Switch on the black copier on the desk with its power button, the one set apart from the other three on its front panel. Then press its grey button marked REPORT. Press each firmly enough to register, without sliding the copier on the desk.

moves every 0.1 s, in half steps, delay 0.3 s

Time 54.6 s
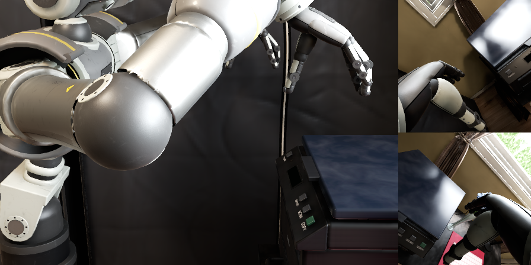C518 R544539433500600500600500494081t513490603i518589604m503590605r489590602l476588586e481533377 L529549532500600500400500506081t513510603i518411604m503410605r489410602l476412586e496534608

hold
Lt506497501i500497499m500499500
Lt531478501i501492497m500492499r500497499
Lt549452489i503479488m500478494r499490496l498496498
Lt543430472i504474481m500472489r497477487l495492494
Lt510425460i504477481m500475486r496474483l492487488
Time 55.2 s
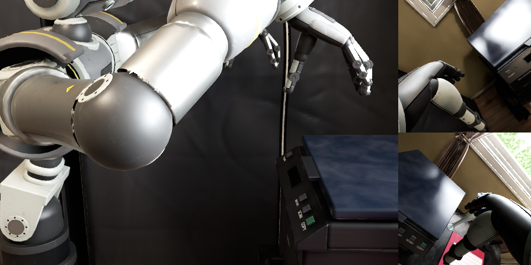C518 R544539433500600500600500494081t513490603i518589604m503590605r489590602l476588586e481533377 L529549532500600500400500506081t514510604i518410604m503410605r489410602l476412586e496534608

Lt488446469m500482486r497484488l492488488
Li501496496m500492493r499492493l495494494
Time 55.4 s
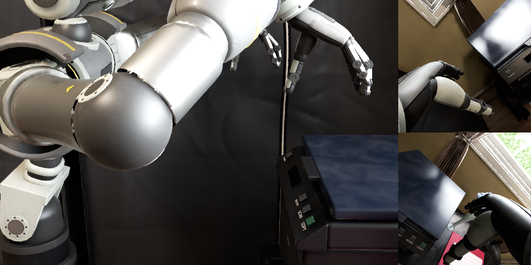C518 R544539433500600500600500494081t513490603i518589604m503590605r489590602l476588586e481533377 L529549532500600500400500506077t543492604i519403601m503401604r489406601l476412585e496534608

Lt489491496i501498498m500499499r499496497l497497497
Lt493501505i501505505m500522514r500507506l499501501
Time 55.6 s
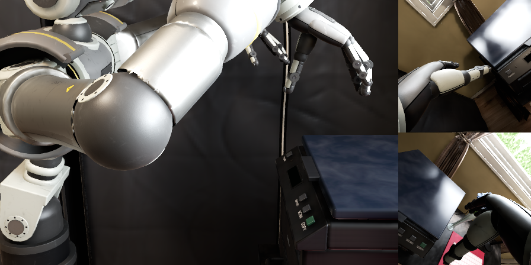C518 R544539433500600500600500494081t513490603i518589604m503590605r489590602l476588586e481533377 L529549532500600500400500506046t567443580i521386589m503382595r487389591l472406582e496534608

Lt492509511i502515512m501570511r503548518l502521511
Lt487514513i502521515m501588477r506583496l510557505
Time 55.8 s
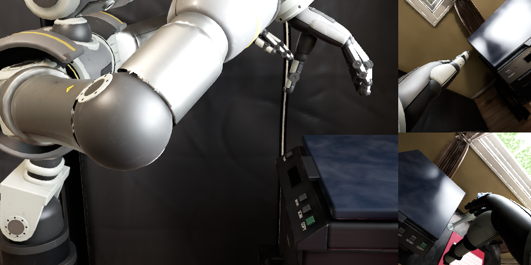C518 R544539433500600500600500494081t513490603i518589604m503590605r489590602l476588586e481533377 L529549532500600500400500506027t554417564i522383585m503374588r486382586l468400576e496534608

Lt482515511i502514509m501566454r506575460l514565477
Lt486512507i500510505r505540449l509544460
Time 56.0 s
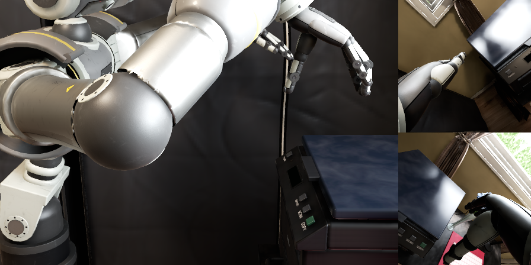C518 R544539433500600500600500494081t513490603i518589604m503590605r489590602l476588586e481533377 L529549532500600500400500506022t549416565i523383586m503379593r485381585l467400576e496534608

Lt492506502i499506503l505513466
Lt497502499i499505502m500500494l503500487
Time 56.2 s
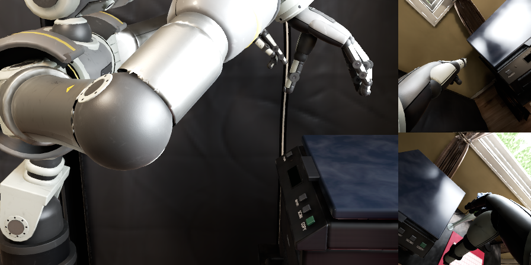C518 R544539433500600500600500494081t513490603i518589604m503590605r489590602l476588586e481533377 L529549532500600500400500506000t542423575i524396596m504442600r487429601l472425588e496534608

Lt499501499m500499495r499499496l501499495
L498508490500496500500l501500497
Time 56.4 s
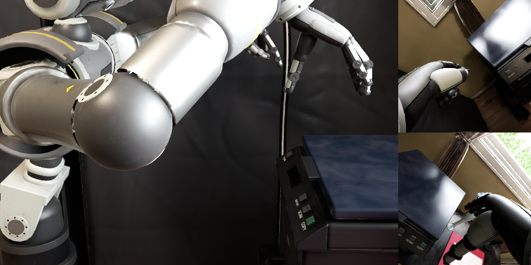C518 R544539433500600500600500494081t513490603i518589604m503590605r489590602l476588586e481533377 L529549532500600500400500506000t531431580i525403600m504467562r492469561l480469562e496534608

L494522476500490497500r500500499l500500498
L490538460501484496500l500500499e534490466
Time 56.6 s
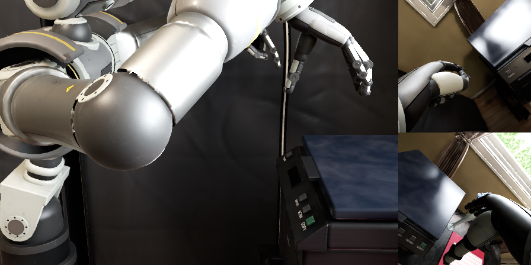C518 R544539433500600500600500494081t513490603i518589604m503590605r489590602l476588586e481533377 L529549532500600500400500506000t528433580i524406602m504467558r492469551l481469549e496534608

L489552446501478496500e542470451
L488564437501472493500e549454434
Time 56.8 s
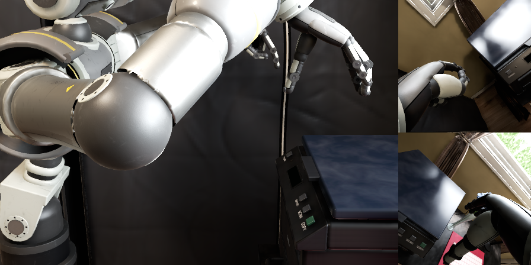C518 R544539433500600500600500494081t513490603i518589604m503590605r489590602l476588586e481533377 L529550531500600500400500505000t528434579i524408602m504466554r492468549l482468547e497534607

L488574431501470493500e556450413
L493580431501470493500e557452396
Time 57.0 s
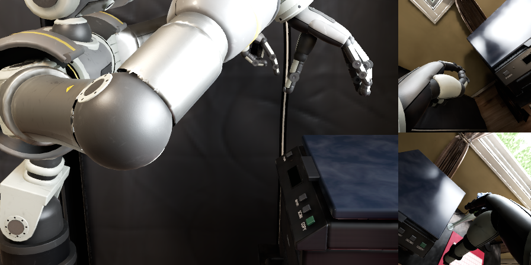C518 R544539433500600500600500494081t513490603i518589604m503590605r489590602l476588586e481533377 L528554527501600500400501500000t528434580i524408602m504466554r492468549l482469546e501534604

L498582435501468493500e553456385
L504580446501470493500e542464389
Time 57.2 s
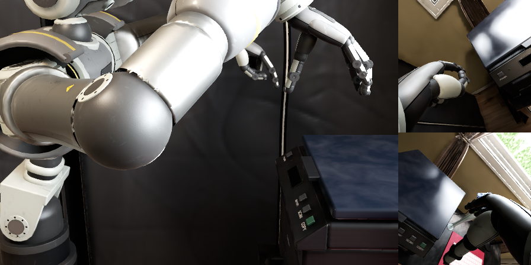C518 R544539433500600500600500494081t513490603i518589604m503590605r489590602l476588586e481533377 L527560521504600501401504490000t528434580i524408602m504466554r492468549l482468546e506529597

L509572458501472493500e529474401
L512558474500478494500e517480425
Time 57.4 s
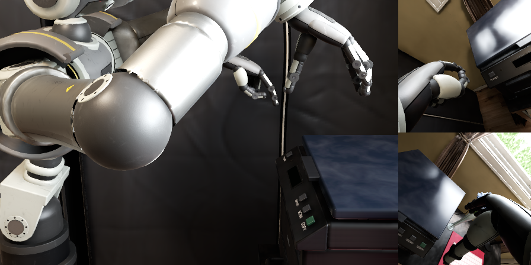C518 R544539433500600500600500494081t513490603i518589604m503590605r489590602l476588586e481533377 L526569513506600502403506479000t528434580i524408602m504466554r492468549l482468546e512524586

L513544485500484497500e510492451
L510526495500492497500
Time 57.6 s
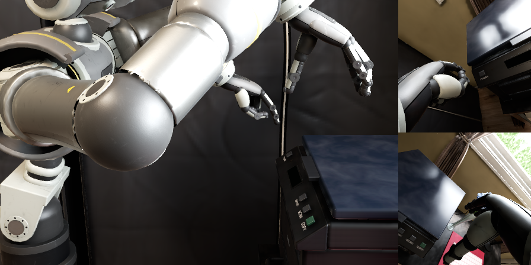C518 R544539433500600500600500494081t513490603i518589604m503590605r489590602l476588586e481533377 L527578507508600504406509468000t528434580i524408602m504466554r492468549l482468546e517520574

L504510498
L500502500500500500500
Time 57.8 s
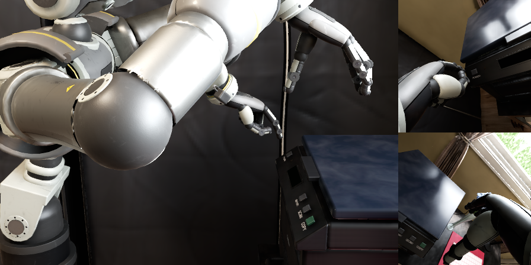C518 R544539433500600500600500494081t513490603i518589604m503590605r489590602l476588586e481533377 L528584504510599505409511460000t528434580i524408602m504466554r492468549l482468546e519518566

hold
hold
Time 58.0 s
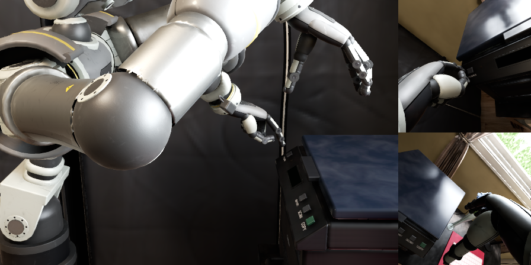C518 R544539433500600500600500494081t513490603i518589604m503590605r489590602l476588586e481533377 L530588503511599505411512456000t528434580i524408602m504466554r492468549l482468546e520518563

L501502498
L503506500
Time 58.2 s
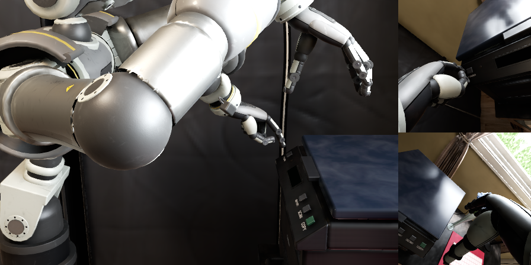C518 R544539433500600500600500494081t513490603i518589604m503590605r489590602l476588586e481533377 L530588503511599505411513456000t528434580i524408602m504466554r492468549l482468546e520518562

L506508500
L508508499
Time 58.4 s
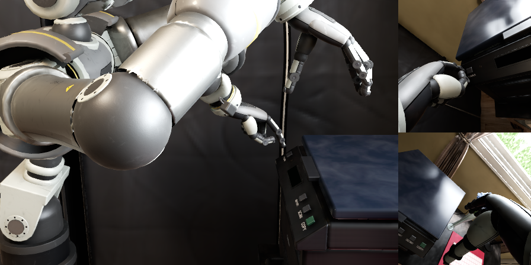C518 R544539433500600500600500494081t513490603i518589604m503590605r489590602l476588586e481533377 L530588503511599505411512456000t528434580i524408602m504466554r492468549l482468546e520518562

L508508499
L507510501
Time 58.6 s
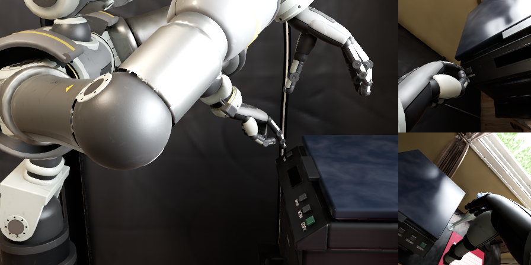C518 R544539433500600500600500494081t513490603i518589604m503590605r489590602l476588586e481533377 L530589503511599505411512456000t528434580i524408602m504466554r492468549l482468546e521519562

L506510500
L506510500
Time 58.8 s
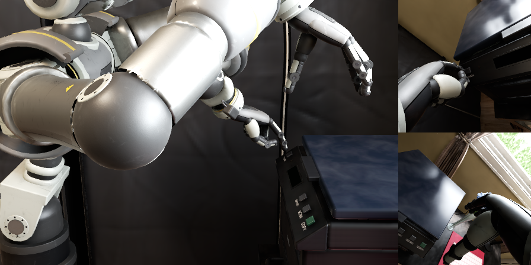C518 R544539433500600500600500494081t513490603i518589604m503590605r489590602l476588586e481533377 L531590503511599505411512456000t528434580i524408602m504466554r492468549l482468546e521519562

L506508500
L508510499
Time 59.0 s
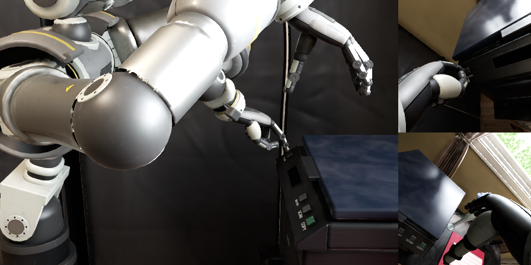C518 R544539433500600500600500494081t513490603i518589604m503590605r489590602l476588586e481533377 L532591503511599505411512456000t528434580i524408602m504466554r492468549l482468546e521520562

L500500500
Li502499500
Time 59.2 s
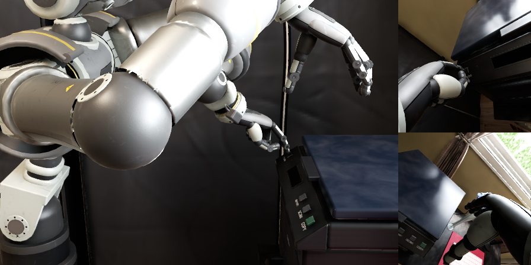C518 R544539433500600500600500494081t513490603i518589604m503590605r489590602l476588586e481533377 L532592503511599505411512456000t528434580i524408602m504466554r492468549l482468546e521521562

hold
hold
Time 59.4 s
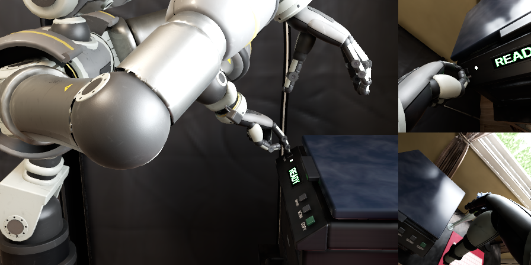C518 R544538433500600500600500494081t513490603i518589604m503590605r489590602l476588586e481533377 L532592503512599505411513456000t528434580i523408602m504466554r492468549l482468546e521521562

hold
hold
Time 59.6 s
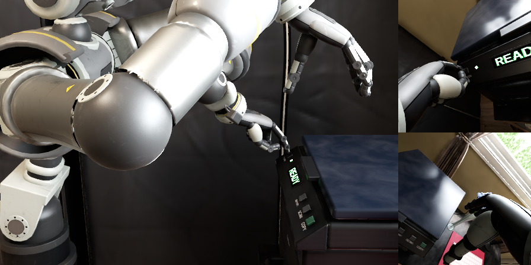C518 R544539433500600500600500494081t513490603i518589604m503590605r489590602l476588586e481533377 L532591503511599506411513456000t528434580i524408602m504466554r492468549l482468546e521521562

L491488495500504497500i501499499
L479472485501512493500
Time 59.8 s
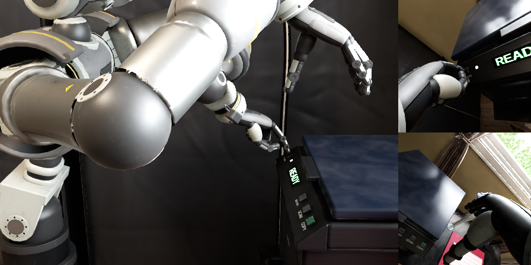C518 R544539433500600500600500494081t513490603i518589604m503590605r489590602l476588586e481533377 L532591503511599505411513456000t528434580i524408602m504466554r492468549l482468546e521521562

L471468457502520488500i501500500e498470453
L469472429503524484500i500501500e493450413
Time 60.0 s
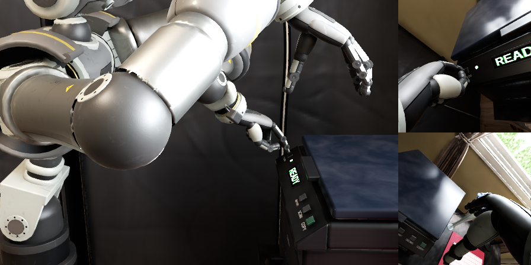C518 R544539433500600500600500494081t513490603i518589604m503590605r489590602l476588586e481533377 L532591503511599505411513456000t528434580i524408602m504466554r492468549l482468546e521521562

L473484408506528481500e491458390
L479496398504530480500e491482384
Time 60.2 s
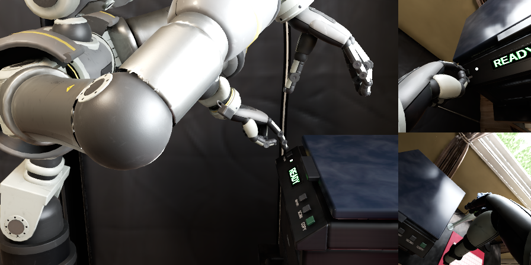C518 R544539433500600500600500494081t513490603i518589604m503590605r489590602l476588586e481533377 L530588501515599505409516461000t528434580i525407601m504466554r492468549l482468546e521519561

L486508393504532480500e496508394
L494516393504532480500e504542409
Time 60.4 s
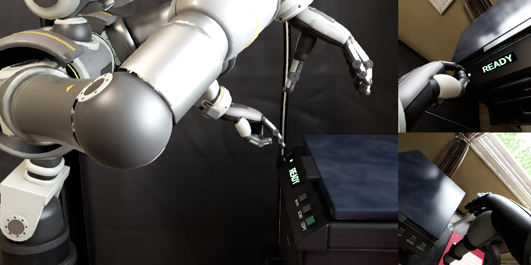C518 R544539433500600500600500494081t513490603i518589604m503590605r489590602l476588586e481533377 L527585492522597505407523471000t528434580i525408602m504466554r492468549l482468546e521514552

L501524403503530481500e510566433
L508528420501526483500e512572452
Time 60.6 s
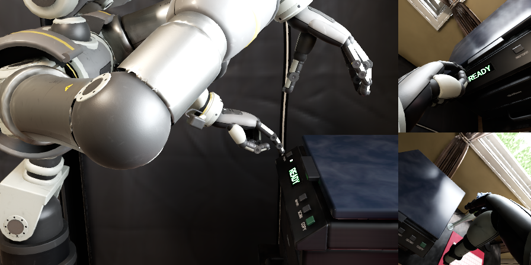C518 R544539433500600500600500494081t513490603i518589604m503590605r489590602l476588586e481533377 L525585481530595504406530482000t528434580i525408602m504466554r492468549l482468546e520512540

L514530446502520486500e511564475
L516528469501514490500e509552492
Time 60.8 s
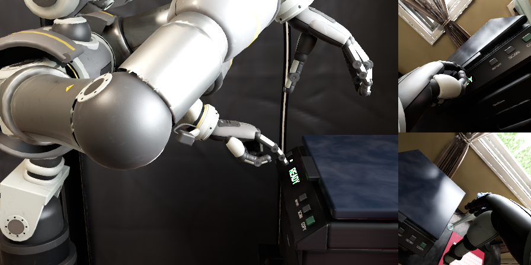C518 R544539433500600500600500494081t513490603i518589604m503590605r489590602l476588586e481533377 L525587469537593502407537493000t528434580i525408602m504466554r492468549l482468546e520515530

L510518488e506530500
hold
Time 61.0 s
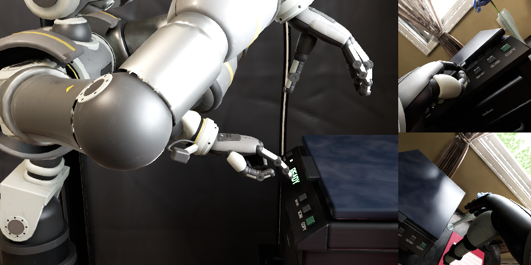C518 R544539433500600500600500494081t513490603i518589604m503590605r489590602l476588586e481533377 L526590461542591499410543502000t528434580i525408602m504466554r492468549l482468546e522523524

hold
L500500500
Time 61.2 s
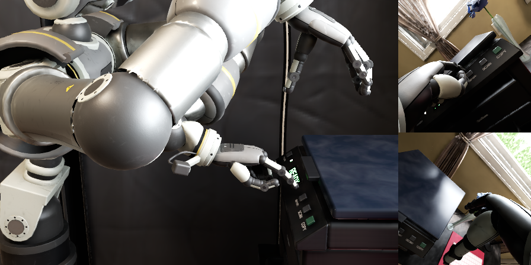C518 R544539433500600500600500494081t513490603i518589604m503590605r489590602l476588586e481533377 L528593459545589498411545506000t528434580i525408602m504466554r492468549l482468546e523529523

hold
L503504500e502510504
L506508500e505520507
L507510498e506524508
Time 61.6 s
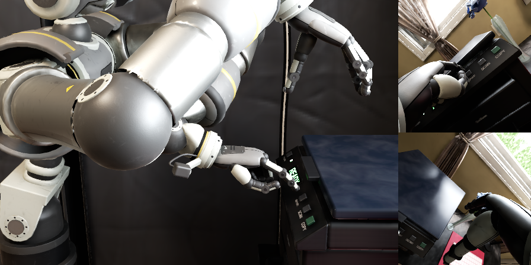C518 R544539433500600500600500494081t513490603i518589604m503590605r489590602l476588586e481533377 L528593459545589497411545506000t528434580i525408602m504466554r492468549l482468546e523530523

L507510498e506524508
L506510500e503524508
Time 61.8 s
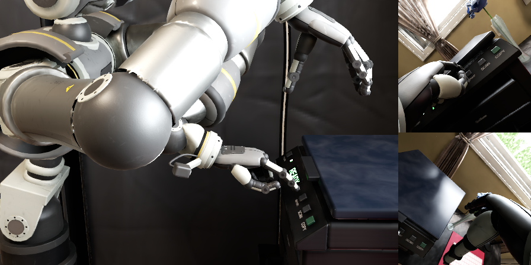C518 R544539433500600500600500494081t513490603i518589604m503590605r489590602l476588586e481533377 L528593459545589497411545506000t528434580i525408602m504466554r492468549l482468546e523531524

L507508501e503524508
L507508501e503522508
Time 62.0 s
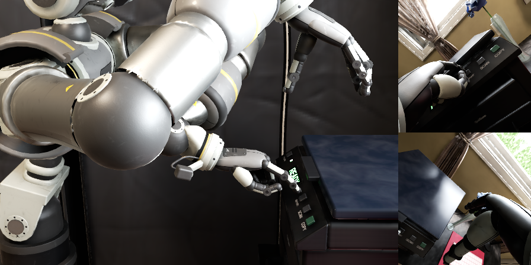C518 R544539433500600500600500494081t513490603i518589604m503590605r489590602l476588586e481533377 L529594458545589497411545506000t528434580i525408602m504466554r492468549l482468546e524533524

L508510499e505524507
L508512499i499501501e503524508
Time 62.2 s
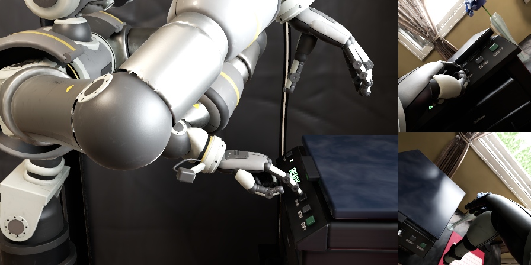C518 R544539433500600500600500494081t513490603i518589604m503590605r489590602l476588586e481533377 L530595458545589497411545506000t528434580i525408602m504466554r492468549l482468546e524536525

L500500500e498496499
hold
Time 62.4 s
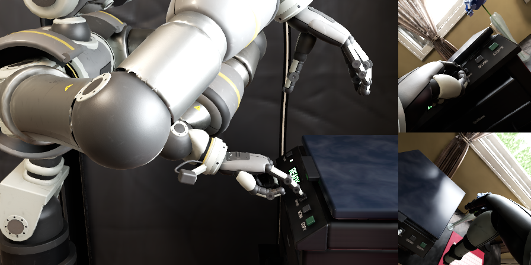C518 R544539433500600500600500494081t513490603i518589604m503590605r489590602l476588586e481533377 L530596458545589497411545506000t528434580i525408602m504466554r492468549l482468546e524538526

Li499500500
hold
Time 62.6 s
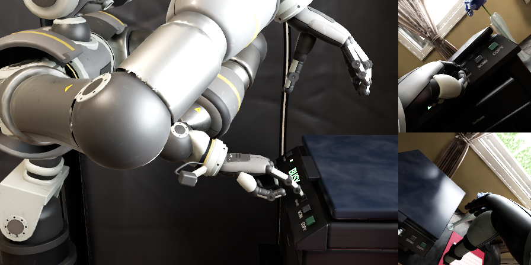C518 R544539433500600500600500494081t513490603i518589604m503590605r489590602l476588586e481533377 L530596458546589497411546506000t528434580i524408602m504466554r492468549l482468546e525540527

hold
hold
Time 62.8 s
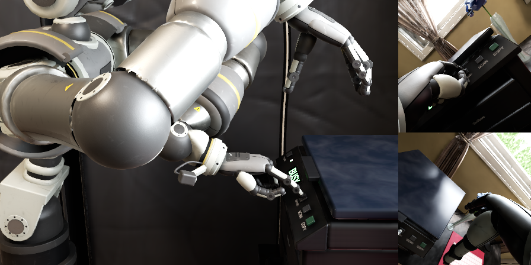C518 R544539433500600500600500494081t513490603i518589604m503590605r489590602l476588586e481533377 L530596458546589497411546506000t528434580i524409602m504466554r492468549l482468546e524539526

L489482501e502506504
L475460502500500500500e503514508
L461434503e502510504
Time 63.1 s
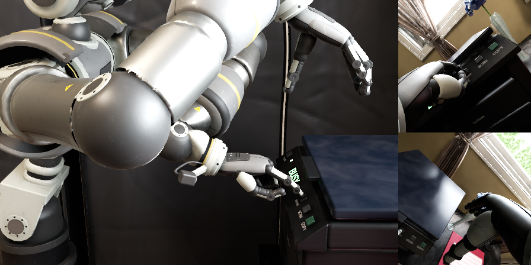C518 R544539433500600500600500494081t513490603i518589604m503590605r489590602l476588586e481533377 L530596458545589497411546506000t528434580i524408602m504466554r492468549l482468546e525539526

L452414504i501500500e495456490
L452404504e483400480
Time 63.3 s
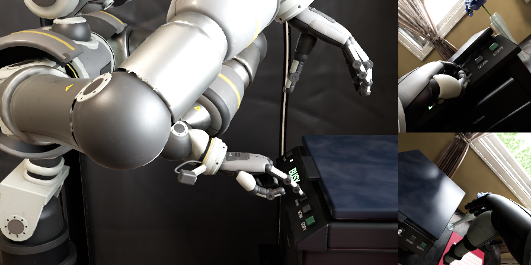C518 R544539433500600500600500494081t513490603i518589604m503590605r489590602l476588586e481533377 L529595458545589497411545506000t528434580i524408602m504466554r492468549l482468546e525539527

L453404502e473384482
L463420503e474410491
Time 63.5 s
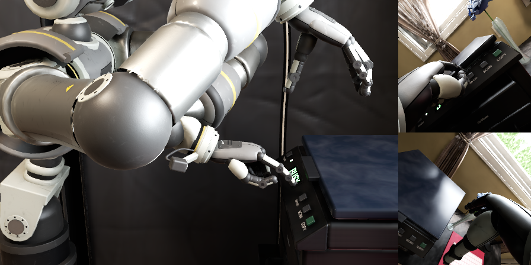C518 R544539433500600500600500494081t513490603i518589604m503590605r489590602l476588586e481533377 L526588459545589497411545506000t528434580i524408602m504466554r492468549l482468546e525540527

L476442503e479436497
L489472501e489462501
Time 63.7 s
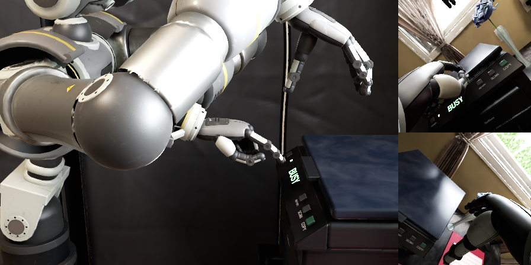C518 R544539433500600500600500494081t513490603i518589604m503590605r489590602l476588586e481533377 L520578459546589497411546506000t528434580i524408602m504466554r492468549l482468546e523530525

Le496486499
hold
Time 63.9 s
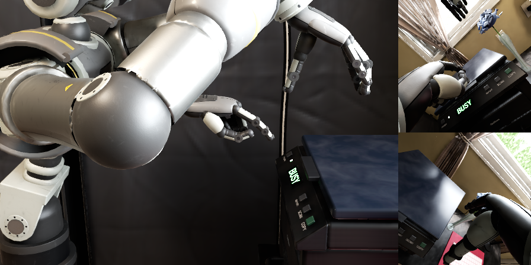C518 R544538433500600500600500494081t513490603i518589604m503590605r489590602l476588586e481533377 L516569459546589497411546506000t528434580i524408602m504466554r492468549l482468546e520520524

hold
hold
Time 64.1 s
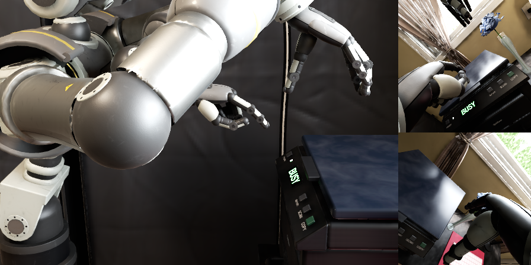C518 R544539433500600500600500494081t513490603i518589604m503590605r489590602l476588586e481533377 L515565460545589497411545506000t528434580i524408602m504466554r492468549l482468546e519515524

Lt499506506i499500500m500501503r500500501
Lt497523519i497501501m500500518r500504509l501502503
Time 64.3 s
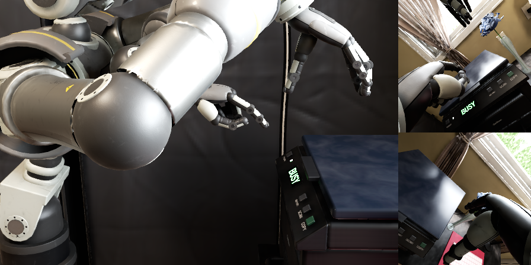C518 R544539433500600500600500494081t513490603i518589604m503590605r489590602l476588586e481533377 L515565459545589497411545506000t528434580i524408602m504466554r492468549l482468546e519515524

Lt492552526i494503502m499478544r499492538l501502522
Lt488561519i494505503m499450547r498460552l498483542
L500498500t488554506i496502501m499451531r498445542l494450538
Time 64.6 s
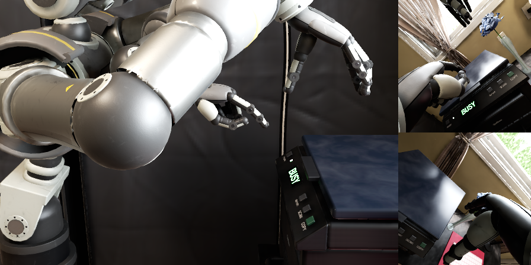C518 R544539433500600500600500494081t513490603i518589604m503590605r489590602l476588586e481533377 L515565459545589497411546506000t528435581i524408602m504467554r492468549l482468546e519515524

Lt491533498m500467509r499449516l493443518
Lm500483500l498462500
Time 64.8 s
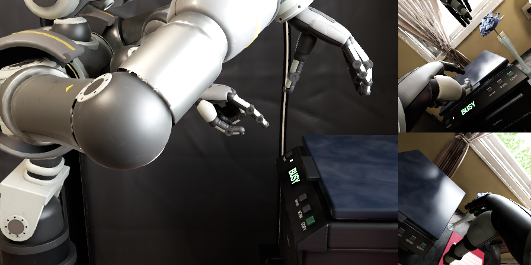C518 R544539433500600500600500494081t513490603i518589604m503590605r489590602l476588586e481533377 L515565459545589497411545506005t525455598i521409603m504466574r492473562l483472552e519515524

Lr500488497l500485495
Ll500494497
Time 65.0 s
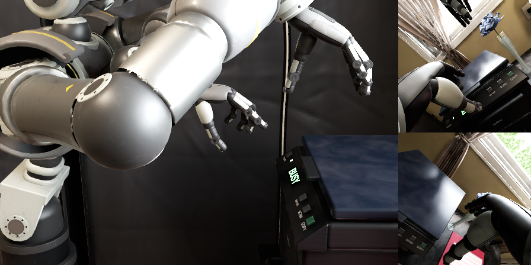C518 R544539433500600500600500494081t513490603i518589604m503590605r489590602l476588586e481533377 L515565459545589497411545506063t517495607i518411604m503428605r490438603l479454588e519515524

Ll500496498
hold
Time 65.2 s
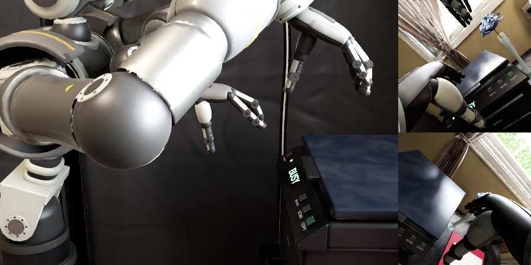C518 R544539433500600500600500494081t513490603i518589604m503590605r489590602l476588586e481533377 L515565459545589497411545506081t513508604i517414605m504416606r490415604l476418589e519515524

hold
hold
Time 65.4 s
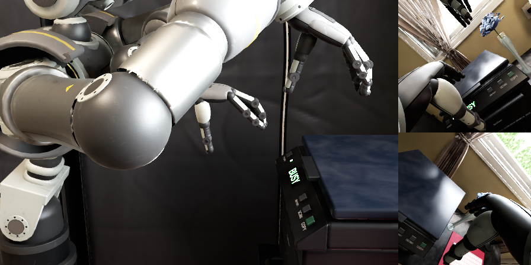C518 R544539433500600500600500494081t513490603i518589604m503590605r489590602l476588586e481533377 L515565459545589497411546506081t512510603i517414605m503411606r490411602l477414587e519515524

hold
hold
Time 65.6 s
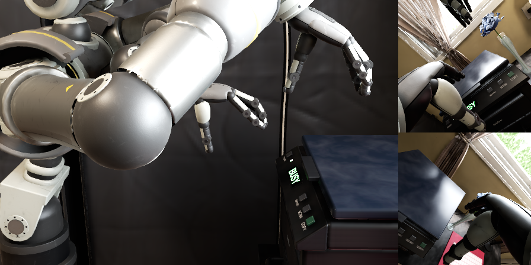C518 R544539433500600500600500494081t513490603i518589604m503590605r489590602l476588586e481533377 L515565459545589497411546506081t512510603i517414605m503411606r490410602l476412586e519515524

hold
hold
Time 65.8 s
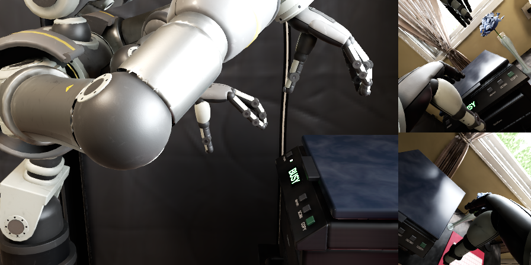C518 R544539433500600500600500494081t513490603i518589604m503590605r489590602l476588586e481533377 L515565459545589497411546506081t512510603i517414605m503411606r490410602l476412586e519515524

hold
hold
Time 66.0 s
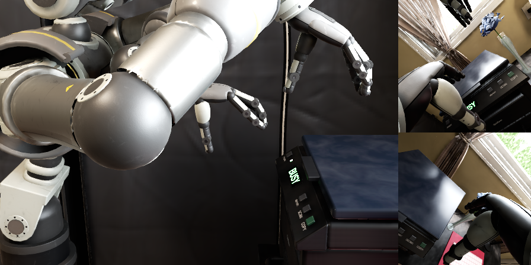C518 R544539433500600500600500494081t513490603i518589604m503590605r489590602l476588586e481533377 L515565459545589497411546506081t512510603i517414605m503411606r490410602l476412586e519515524

hold
hold
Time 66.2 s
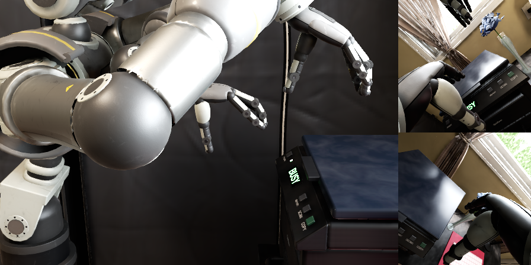C518 R544539433500600500600500494081t513490603i518589604m503590605r489590602l476588586e481533377 L515565459545589497411546506081t512510603i517414605m503411606r490410602l476412586e519515524

done
